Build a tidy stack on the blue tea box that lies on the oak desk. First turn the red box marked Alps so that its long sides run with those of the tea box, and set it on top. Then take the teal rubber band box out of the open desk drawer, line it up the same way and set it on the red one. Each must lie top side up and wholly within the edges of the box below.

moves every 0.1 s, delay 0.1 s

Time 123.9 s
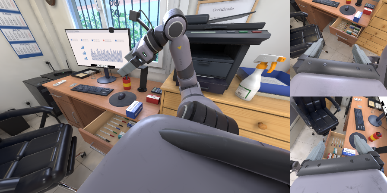C533 R479527349424559528511470595094e554556353 L425549245496555583599513497094e409576160

hold
R500503500 L500503500
R500510500e500510500 L500510500e501510499
R500518500e500518500 L500518500e500518500
R500522500e500521500 L500522500e499522501
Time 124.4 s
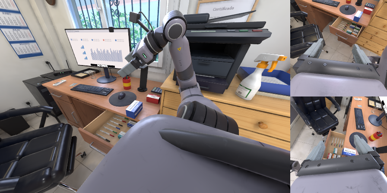C533 R479528349424559528511470595094e554557353 L425550245496555583599513496094e410577159

R500519500e501518501 L500519500e498520502
R500513500e501512500 L500513500e499513502
hold
hold
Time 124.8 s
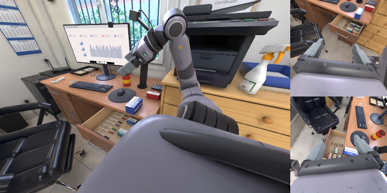C533 R479527349424559528511470595094e554556353 L425549245496556583599512497094e409576160

R503506511497507500500
R505514524494515500500
R508523539490524501500
R512529549487532501500e507516493
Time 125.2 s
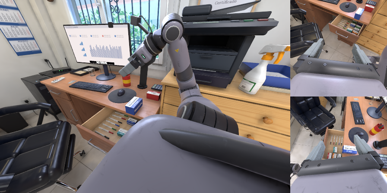C533 R480532359430561537531478593094e553561352 L425550245496555583599513496094e410576160

R515533555485538502500e509512493
R516535556485541503500e507509494
R517537556486543504500
R519537554487544505500
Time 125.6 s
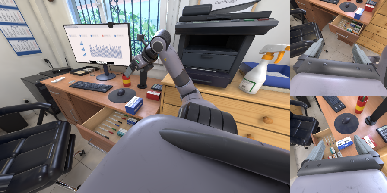C533 R487546382455569557578499563094e556566349 L425549245496555583599512497094e409576160

R520538552489545505500
R521538551491545504500e506484503
R522539550493545504500e508474505
R522538546494543504500e501468508
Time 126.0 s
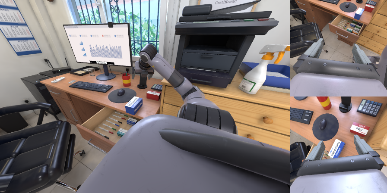C533 R495563404490576564599511502094e558560350 L425549245496555583599513497094e409576160

R519533538496538502500
R517527531498532501500
R519524527498530501500e489420506
R520523525498531500500e472418504
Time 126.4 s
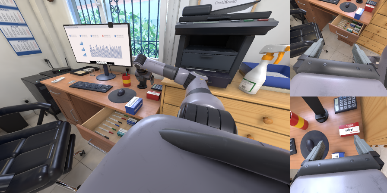C533 R504576418519580557587512453094e557537353 L425549245496556583599513497094e409576160

R517523521499532499500e450437504
R517524519499533499500e438462504
R518522515499534498500e436486504
R517519509498533496500
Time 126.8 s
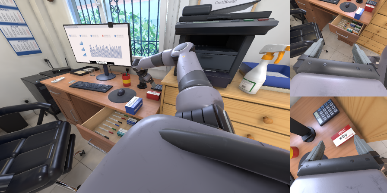C533 R511586427545581538555509417094e532519355 L425549245496556583599513497094e409576160

R514516504497528496500
R510512499497519497500e467520501
R507508496498512498500e469508497
R504502498500507499500e471500495
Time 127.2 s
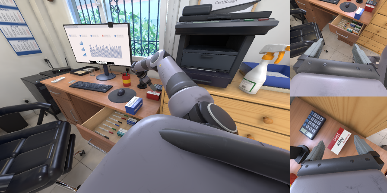C533 R515592427558579519527503404094e515526356 L425549245496556583599513497094e409576160

R500499501e482499497
R500499500500501500500
R501500500
hold
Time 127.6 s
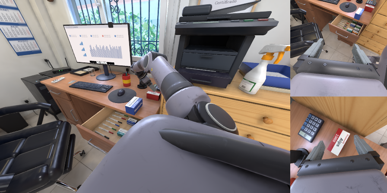C533 R515592427559579517524503403094e511527355 L425549245496555583599513496094e409576160

R500500500
hold
L500501500
Re501501500 L500504500e500503500
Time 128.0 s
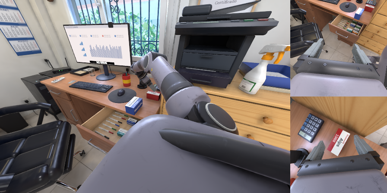C533 R515592427559579517524503403094e511527355 L425550245496555583599513496094e410576160

Re502503499 L500507500e499507500
R500499500e502504499 L500510500e499510500
Re502505499 L500512500e499512500
Re502507498 L500515500e500515500
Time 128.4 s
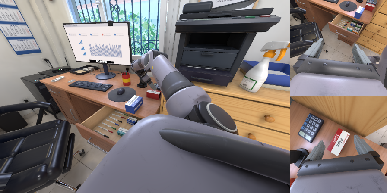C533 R515588427559579517524503403094e512524354 L425550245496555583599513496094e409576160

Re502509498 L500517500e500517501
Re501510498 L500518500e500519501
Re501510498 L500520500e500520500
Re501511498 L500521500e500521499
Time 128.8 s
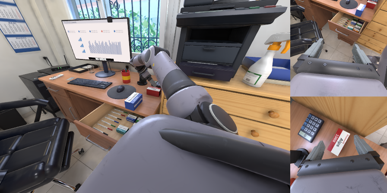C533 R515580427559579517524503403094e512520354 L425550245496555583599513496094e410576160

R500500500e501512498 L500522500e500521499
Re501513498 L500521500e500521500
Re501514498 L500521500e500521500
R500500499e500515498 L500520500e500520500
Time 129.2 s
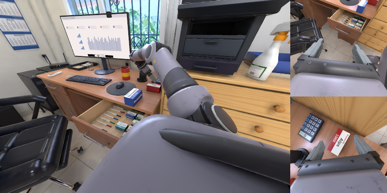C533 R515571427559579518524503403094e513517353 L425550245496555583599513496094e410577159

Re499516498 L500519500e498519501
R500500500e499515498 L500517500e498518502
Re499514499 L500515500e500516501
Re498511499 L500512500e500513500
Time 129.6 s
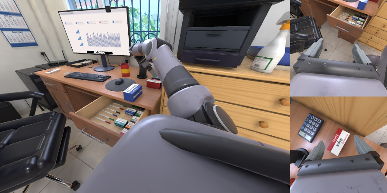C533 R515563427559579518524503403094e513515352 L425549245496556583599512496094e409576160

R500501500e498509499 L500510500e500510500
Re499507500 L500508500e500507500
L500505500
hold
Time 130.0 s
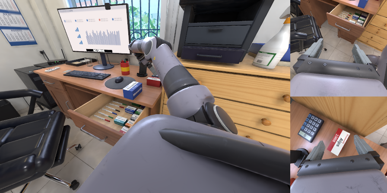C533 R515559427559579518524504403094e512514351 L425549245496556583599512497094e409576160

hold
hold
R503506499499503501500
R507511499498506501500
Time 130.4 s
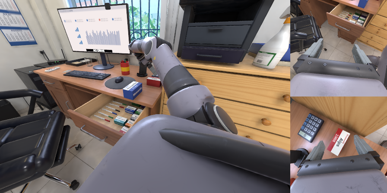C533 R516560427559579516523503403094e512515352 L425549245496555583599513496094e409576160

R514520500497509502500
R518527500497509502500
R518528500498506501500
R513524501500503500500
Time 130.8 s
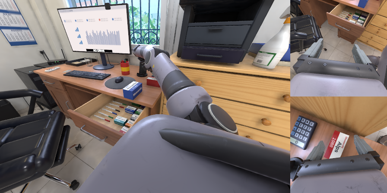C533 R522571427558581506512500401094e513524355 L425549245496556583599513496094e409576159

R508518501500501500500
R506514501
R503507500
R501502500
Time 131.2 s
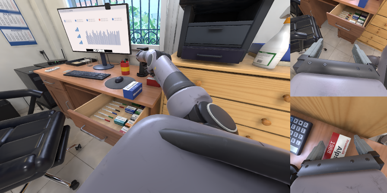C533 R525577427558581506511499401094e515525355 L425549245496556583599513496094e409576160

hold
R499500500500500500467
hold
hold
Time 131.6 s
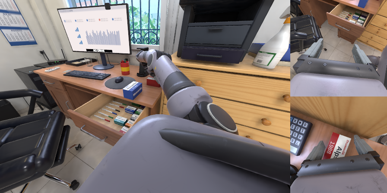C533 R525576427558581506511499401094e515526355 L425549245496556583599512496094e409576160

hold
hold
hold
hold
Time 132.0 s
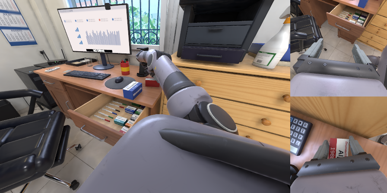C533 R525576427558581506510500401064e515526356 L425549245496555583599513496094e409576160

hold
hold
hold
R500499500
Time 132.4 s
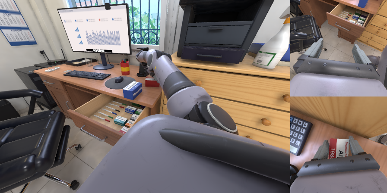C533 R525576427558581506510500401064e515526356 L425549245496555583599513496094e409576160

R500498500
hold
R500498500
hold
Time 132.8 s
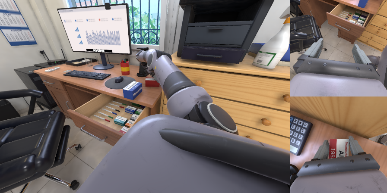C533 R525576427558581506511499401063e515525355 L425549245496556583599512496094e409576160

R500499500500500500503
R500500500500500500496
R500500500
hold
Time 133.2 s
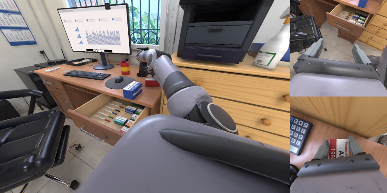C533 R525576427558581506511499401066e515525355 L425549245496556583599513496094e409576160

R500500500500500500496
R500500500500500500496
hold
hold
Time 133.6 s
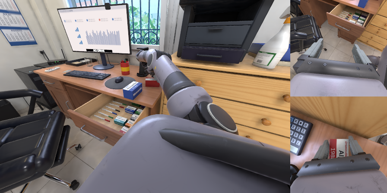C533 R525576427558581506510499401062e515525355 L425549245496556583599513496094e409576160

hold
hold
hold
R500500500500500500505
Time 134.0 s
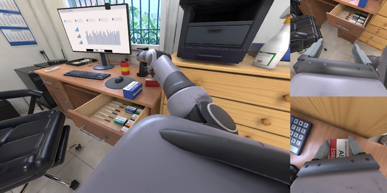C533 R525576427558581506510499401062e515525355 L425549245496556583599513496094e409576160

hold
hold
R500500501500494500500
R500501502500488500500
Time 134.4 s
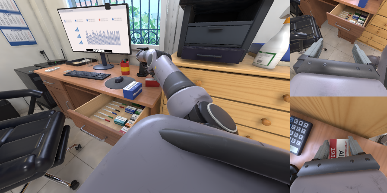C533 R525576427558581508514500401062e516523355 L425550245496556583599512496094e409576159

R499501502500483501500
R498501502500482501500
R498502502500482500500
R499502502500484500500
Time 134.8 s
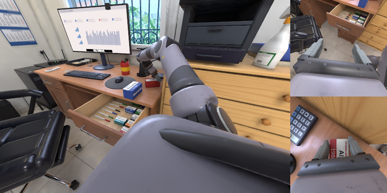C533 R525575428555581522538500407061e523512353 L425550245496555583599513496094e409576160

R499502501500487501500
R499502501500491501500
hold
R500502501500499500500
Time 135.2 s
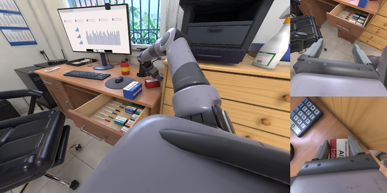C533 R524575428551581529550500413061e527509351 L425550245496555583599512496094e409576160

hold
hold
R500501500
hold
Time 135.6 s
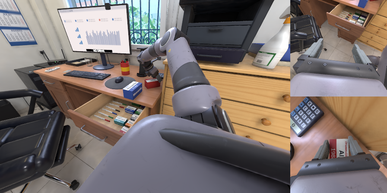C533 R524575428551581529550500414061e527508351 L425550245496555583599512496094e409576160

hold
hold
R500500500500500500500
hold
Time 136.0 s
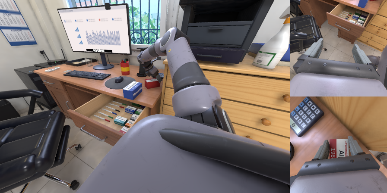C533 R524575428551581530551500414061e527508351 L425550245496555583599513496094e409576160

hold
hold
R500500500500500500527
hold
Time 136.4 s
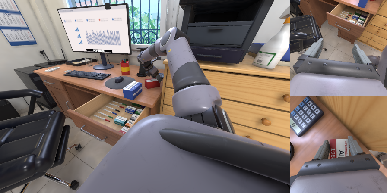C533 R524575428551581530551500414061e527508351 L425549245496556583599513496094e409576160

hold
hold
hold
hold
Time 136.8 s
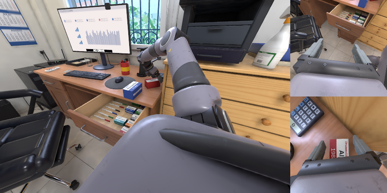C533 R524575428551581530551500414088e527508351 L425549245496555583599513496094e409576160

hold
R501501501501502498500
R502501501502505496500
R500500500503507494500
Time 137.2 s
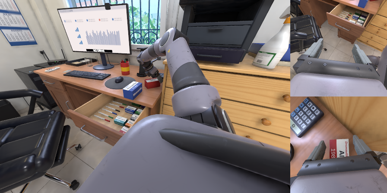C533 R524576428554579529548500412088e525509351 L425549245496556583599513496094e409576160

R497499498504508493500
R490501496504508493500
R485505494503507494500
R486511494
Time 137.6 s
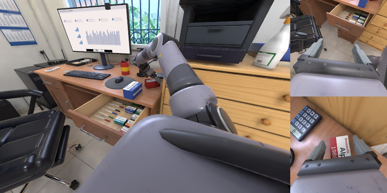C533 R521577427564572526537500407088e516513352 L425550245496556583599513497094e409576160

R491516496500501499478
R496516499
R499513500
R500507500500500500500
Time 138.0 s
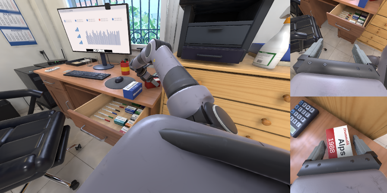C533 R518583426566571525536500407070e513516352 L425549245496556583599513496094e409576160

hold
hold
hold
hold
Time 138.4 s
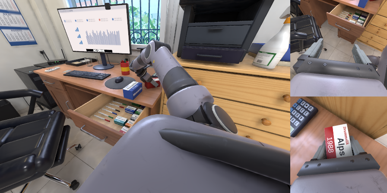C533 R518583426566571525536500407066e512517352 L425549245496555583599513496094e409576160

R500500500500500500497
hold
hold
R500500500500500500497
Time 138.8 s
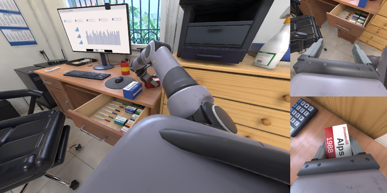C533 R518583426566571525536500407063e512517352 L425550245496556583599513496094e409576160

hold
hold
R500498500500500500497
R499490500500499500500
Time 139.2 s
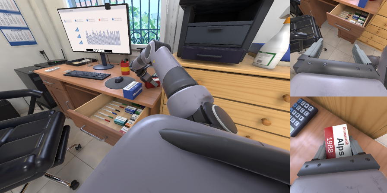C533 R518583425566571525536500407062e512517352 L425550245496556583599512496094e409576160

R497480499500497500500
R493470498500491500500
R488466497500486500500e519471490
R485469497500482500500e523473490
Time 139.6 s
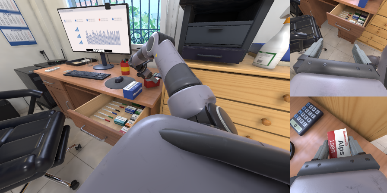C533 R515572425562571533547500412062e517507349 L425550245496555583599512496094e409576160

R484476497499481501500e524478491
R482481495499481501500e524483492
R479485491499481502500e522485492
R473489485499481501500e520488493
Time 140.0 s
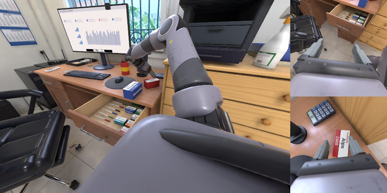C533 R508563422549572549570500429062e527499345 L425549245496556583599512496094e409576160

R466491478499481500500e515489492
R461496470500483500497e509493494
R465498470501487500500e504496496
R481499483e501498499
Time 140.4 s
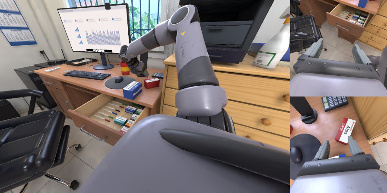C533 R493560411536572559586500448056e531496343 L425549245496556583599512496094e409576160

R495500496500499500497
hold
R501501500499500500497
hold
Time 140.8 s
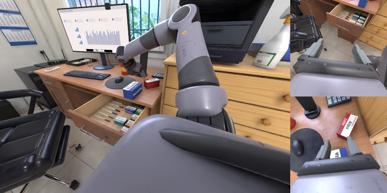C533 R492560410535572560586500449050e531496343 L425550245496555583599513496094e410576160

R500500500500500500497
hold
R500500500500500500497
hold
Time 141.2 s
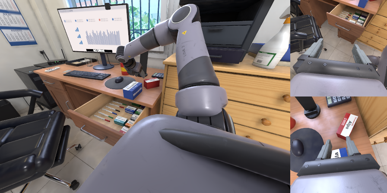C533 R492560410535572560586500449044e531496343 L425550245496556583599513496094e410576160

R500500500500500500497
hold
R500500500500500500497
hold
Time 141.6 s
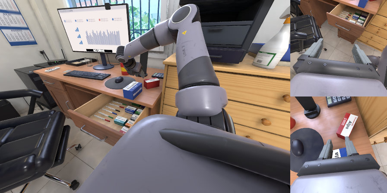C533 R492560410535572560586500449038e531496343 L425550245496556583599513496094e409576160

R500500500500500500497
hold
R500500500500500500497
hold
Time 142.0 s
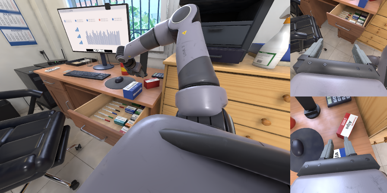C533 R492560410535572560586500449032e531496343 L425550245496555583599513496094e409576160

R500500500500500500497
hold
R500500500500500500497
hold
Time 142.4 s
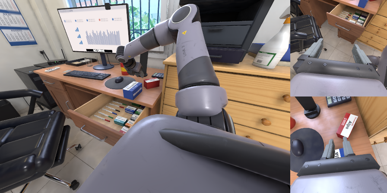C533 R492560410535572560586500449026e531496343 L425550245496555583599513496094e409576160

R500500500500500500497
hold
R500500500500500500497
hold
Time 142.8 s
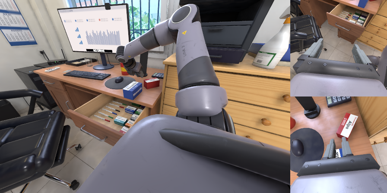C533 R492560410535572560586500449020e531496343 L425550245496555583599513496094e409576160

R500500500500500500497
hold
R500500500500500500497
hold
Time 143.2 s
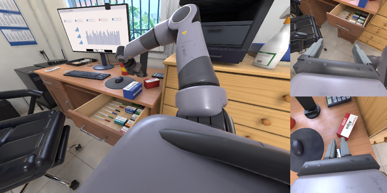C533 R492560410535572560586500449014e531496343 L425550245496556583599513496094e409576160

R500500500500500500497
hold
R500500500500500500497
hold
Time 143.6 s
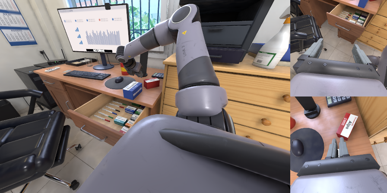C533 R492560410535572560586500449006e531496343 L425550245496556583599513496094e409576160

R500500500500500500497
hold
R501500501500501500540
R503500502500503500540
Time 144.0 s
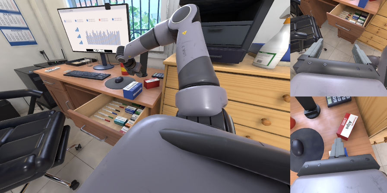C533 R492560410535572560586500449000e531496343 L425550245496555583599513496094e409576160

R505500503500505500540
R507500504500507500540
R510501506499510500540
R513502508499514501540
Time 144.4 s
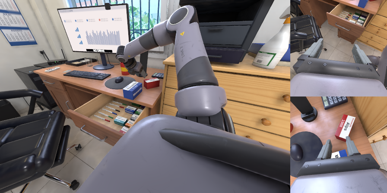C533 R495561412541573555580500440075e529497344 L425550245496555583599513496094e409576160

R516504511500516501513
R518506512500518500500
R520509512499518500500
R521514514499518501500
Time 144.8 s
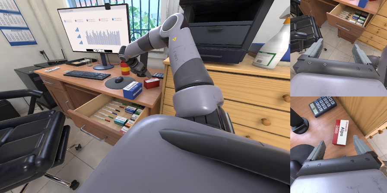C533 R502563416553573542563500422088e524502347 L425550245496555583599512497094e410576160

R523521515500517501500
R525529515500514500500
R524533513500509500500
R519531509500505500500
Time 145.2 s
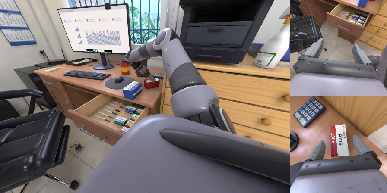C533 R512575423560574530545499411088e521512352 L425550245496556583599513497094e410576159

R513525506501502500478
R508518504
R505512502
R502506501
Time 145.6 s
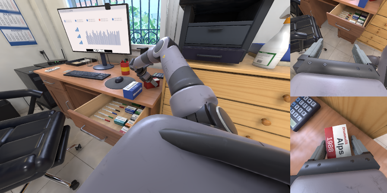C533 R516583425560574529543500410066e521516354 L425550245496556583599513496094e409576159

hold
R500500500
hold
hold
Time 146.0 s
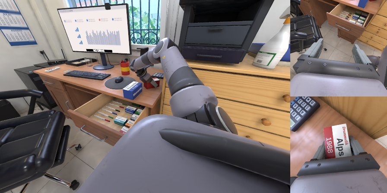C533 R516584425560574529544500410066e521516354 L425550245496556583599513496094e409576160

hold
R500500500500500500496
hold
hold
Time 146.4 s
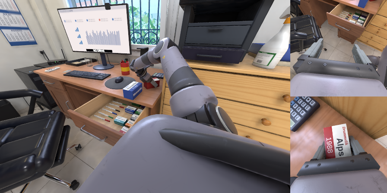C533 R516584425560574529544500410066e521516354 L425550245496555583599513496094e409576160

hold
hold
R500500500500500500496
hold
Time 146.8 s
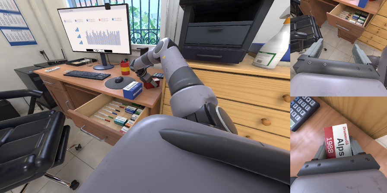C533 R516584425560574529544500410062e521516354 L425550245496555583599513496094e409576160

R500500500500500500496
R500497500
R499489500500500500505
R497478499500498500500
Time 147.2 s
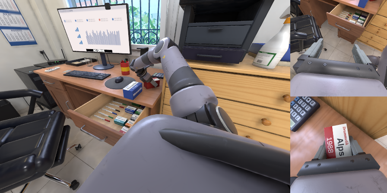C533 R516582425560574529544500410061e522515353 L425550245496556583599513496094e409576159

R493465497500494500500
R489459493499489500500
R481460487499485501500
R474467482500483500500e516475486
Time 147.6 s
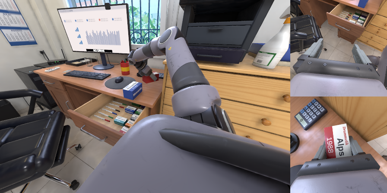C533 R512566422555575538557500418061e527505349 L425550245496556583599513496094e409576159

R467478478500482500500
R463488474500481500500
R460495471500481500500
R460500470500482500500e503494496
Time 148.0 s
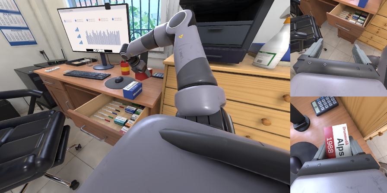C533 R497560411543574552577500436061e530497344 L425550245496556583599512496094e409576160

R461504470500483500500e502499500
R466506473500485501500
R474505479499488501500
R483504487499492500500e499502501
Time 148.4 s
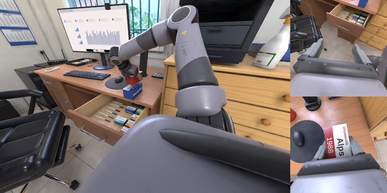C533 R483562399530574560589500455061e529496343 L425550245496555583599513496094e410576159

R492502494e501504503
R498501498e501502501
hold
hold
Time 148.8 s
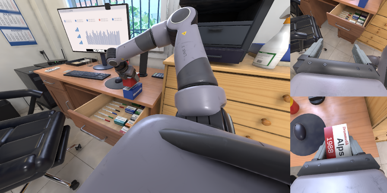C533 R481562398529574561591500458061e529497344 L425550245496556583599513497094e410576159

R502505499
R504511498
R504514498
R502511498
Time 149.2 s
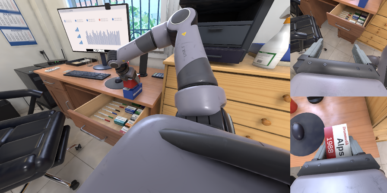C533 R482566397529574561591500457061e530498344 L425550245496556583599513496094e409576159

R501506499
hold
hold
R500500500500500500500
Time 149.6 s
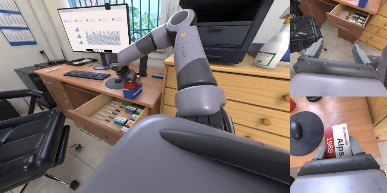C533 R482567397529574561591500457061e530498345 L425550245496555583599513496094e409576160

hold
hold
hold
R500500500500500500527
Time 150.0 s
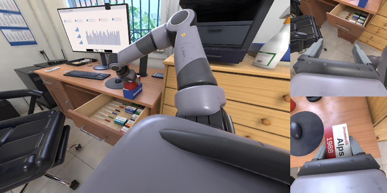C533 R482567397529574561591500458061e530498345 L425550245496555583599512496094e409576160

hold
hold
hold
hold
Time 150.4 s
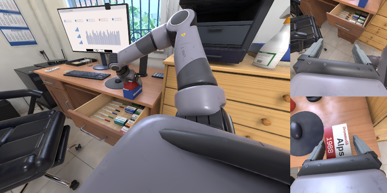C533 R482567397529574561591500458088e530498345 L425550245496556583599512496094e409576160

hold
hold
hold
R498495497
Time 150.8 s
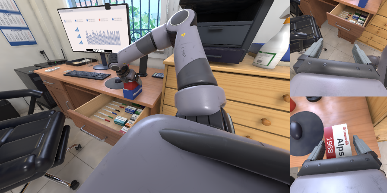C533 R482567397529574561591500458088e530498345 L425550245496555583599513496094e409576160

R496488491499499500500
R491478482499498500500
R486472473499496501500e504494495
R479472463499492501500e505495496
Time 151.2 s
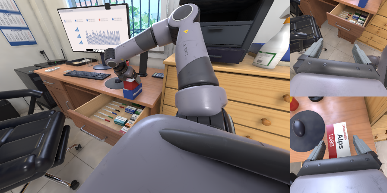C533 R478559390526575561592500461088e531495342 L425550245496555583599512496094e410576160

R475478457498487501488e504499499
R474492459498479500500e506502502
R475508464498472500500e510506504
R478524470497464500500
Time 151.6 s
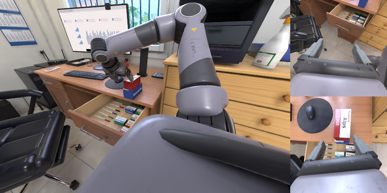C533 R468555372508576564599500489076e533495343 L425550245496555583599513496094e409576160

R480535473496459500500
R485544478496456500500
R489549481496456499500
R493553483497456498500
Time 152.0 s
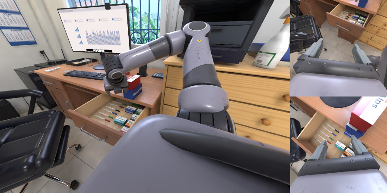C533 R461572362470580553587500549076e545509349 L425549245496555583599512496094e409576160

R497557485497457498500
R499558487497463498500e527554506
R500555489498470498500e513528502
R502542494500481498500e503512501
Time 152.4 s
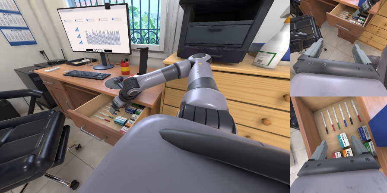C533 R460596357450582528549501587076e556531353 L425550245496555583599512496094e410576159

R503528498500490499500e501509501
R503520500500494499500e500510500
R502514500500496499500e500507501
R501509500
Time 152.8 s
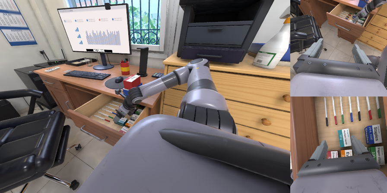C533 R461606357448583522538500592076e556534353 L425550245496556583599512496094e410576159

hold
hold
hold
hold
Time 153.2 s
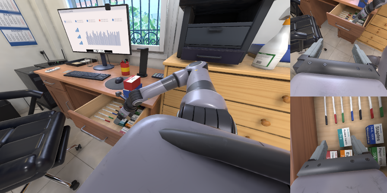C533 R461607357448583522538500592076e557536353 L425551245496556583599513496094e410577159

hold
R498506505
R496512510
R495519514
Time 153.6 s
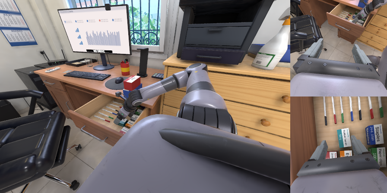C533 R460610359448583522538500592076e557542353 L425551245496556583599512496094e410577159

R494523514
R493523511
R493520508500500500475
R494516505
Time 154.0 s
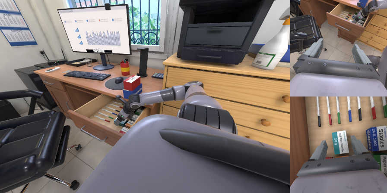C533 R458619364448583521538500592076e557561350 L425551245496555583599512496094e410577159

R496512503
R498506501
R499502500
hold
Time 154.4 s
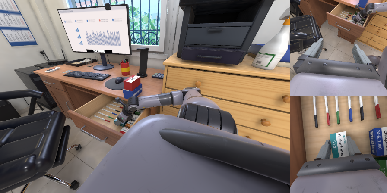C533 R456622365448583522538500592051e556565350 L425551245496555583599513496094e410577159

R500500500
hold
hold
R500500500500500499497
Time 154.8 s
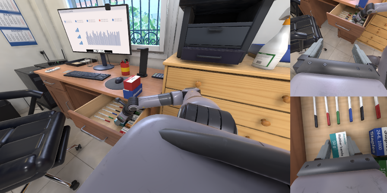C533 R456622365448583522538500592051e556565350 L425551245496555583599512496094e410577159

hold
hold
hold
R500500500500500500497
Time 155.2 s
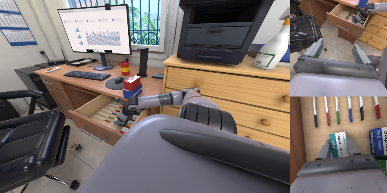C533 R456622365449583522538500592048e556565350 L425551245496555583599512496094e410577159

hold
R500500500500500500497
hold
R499495500500501500500
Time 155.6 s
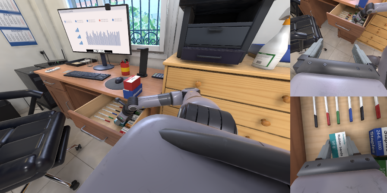C533 R456622365449583522538500592047e556565350 L425551245496555583599512496094e410577159

R498487501
R494475503500504501500
R488463505500508501500
R484454506500513500500
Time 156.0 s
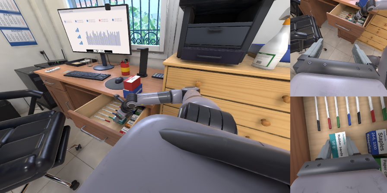C533 R454612366450583525544500590047e554565351 L425551245496556583599513496094e410577159

R484452506500517500500
R486454504500519500500
R491457503500519500500
R495460502500520500500
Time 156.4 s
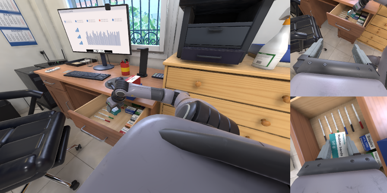C533 R449593368458583537566500575047e540570352 L425551245496556583599512497094e410577159

R498463500500520500500
R500464499500519500500e469490505
R503464499500519500500e473480507
R504466500500519500500e476478507
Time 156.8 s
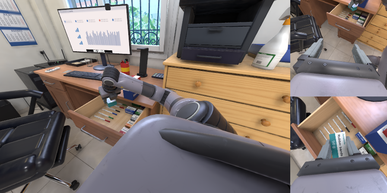C533 R449577368470583547585500553047e527567354 L425551245496556583599513497094e410577159

R504469499500517500500e478478505
R504472499501515500500e485473506
R504475500501513500500e493464507
R505478501500512500500e500458507
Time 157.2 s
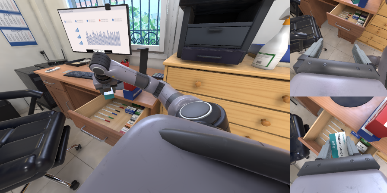C533 R450565367482583553595500532047e520555357 L425551245496556583599513497094e410577159

R506478501500512500500e502458505
R507478501500513500500e500460502 Le500500499
R507478502500513500500e502462500
R509478504501514500500e503461498
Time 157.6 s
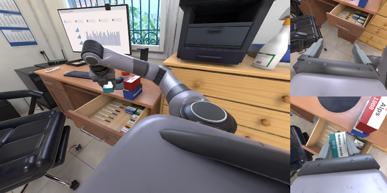C533 R453557368493583555599500513047e521538358 L425551245496556583599512496094e410577159

R511478505501516500500e502459495
R514479506500518500500e505462494
R516481508500519500500e505464492
R517484509501519500500e505470492
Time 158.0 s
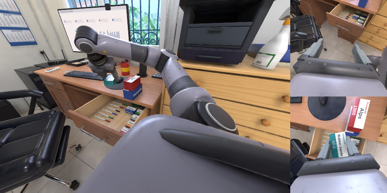C533 R459548371507583555599500487047e522521356 L425551245496555583599513496094e410577159

R515487508501517500500e504477493
R512491507500513500500e503485495
R508495505500508500500e502490496
R505497503500505500500e502493497
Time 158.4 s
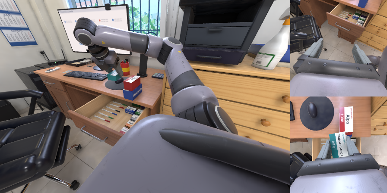C533 R464544373518583553595500468047e524514353 L425551245496556583599513496094e410577159

R505498502500505500500e501494498
R505498503501505500500e501495498
R505498503501504500500e501495498
R504497503500504500500e501495498
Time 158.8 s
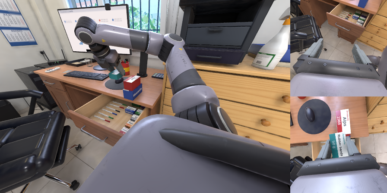C533 R466544375521583552592500462047e525512352 L425551245496556583599512496094e410577159

R504497502500505500500e500495498
R503498502500504500500e500496498
R502499501
hold
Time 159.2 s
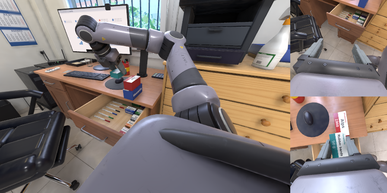C533 R468543375524583551590500457047e525510352 L425551245496556583599513496094e410577159

hold
hold
R504500505
R509501513
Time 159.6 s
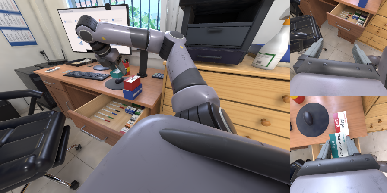C533 R468543376524583551590500457047e525511352 L425551245496555583599512496094e410577159

R516502523
R522505530
R525511533
R523516532
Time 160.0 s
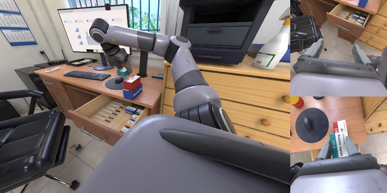C533 R477546388524583550590500457047e533516354 L425551245496555583599513496094e410577159

R516520523
R509521513
R504519506
R502514502
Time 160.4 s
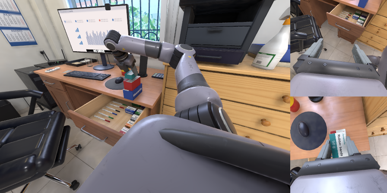C533 R481554395524583551590500457047e538522355 L425551245496556583599512496094e410577159

R500508500
hold
hold
hold
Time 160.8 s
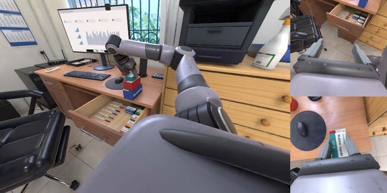C533 R481556395524583551590501457047e538522356 L425551245496555583599513496094e410577159

R500500500
hold
hold
hold
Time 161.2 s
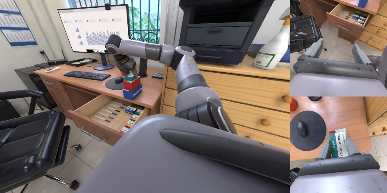C533 R481556395524583551590501457047e538522356 L425551245496555583599512496094e410577159

R500500500
hold
hold
hold
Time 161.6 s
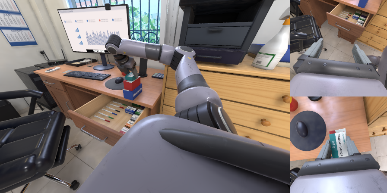C533 R481556395524583551590501457047e538522356 L425551245496555583599512496094e410577159

R500500500500500500515
hold
hold
hold
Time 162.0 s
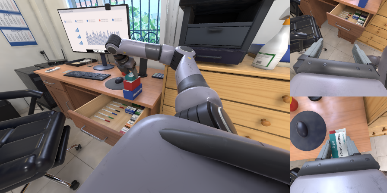C533 R481555395524583551590501457059e538522356 L425551245496555583599513496094e410577159

hold
hold
R500499499500500500516
R498494496
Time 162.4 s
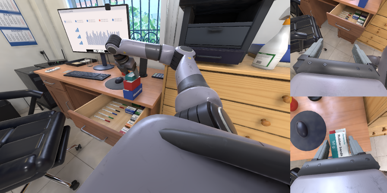C533 R482555395524583551590501457078e538522356 L425551245496555583599513496094e410577159

R496486492
R493474486
R491465481
R489460477
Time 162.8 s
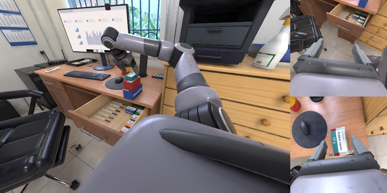C533 R479546389524583551590501457078e535518354 L425551245496556583599512496094e410577159

R489462477
R491471480
R494482485
R496492492
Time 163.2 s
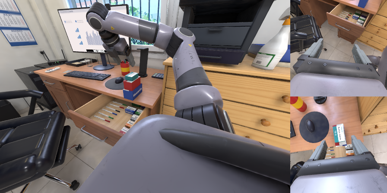C533 R475533381524583551590501457078e531506350 L425551245496555583599513496094e410577159

hold
R500500500
hold
hold
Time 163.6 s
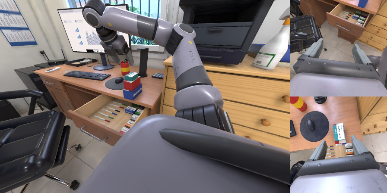C533 R475532380524583551590500457078e531505349 L425551245496555583599513496094e410577159

hold
hold
hold
hold
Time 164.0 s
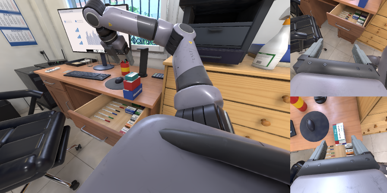C533 R475532380524583551590500457078e531505349 L425551245496555583599512496094e410577159

hold
hold
hold
hold
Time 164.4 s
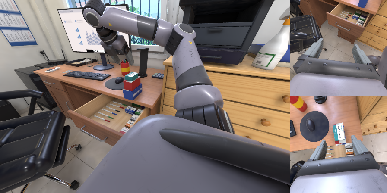C533 R475532380524583551590500457078e531505349 L425551245496556583599512496094e410577159

hold
hold
hold
hold
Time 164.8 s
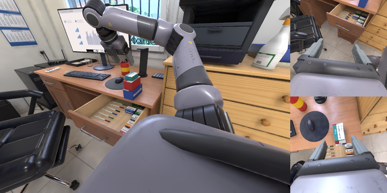C533 R475532380524583551590500457078e531505349 L425551245496556583599512496094e410577159

done
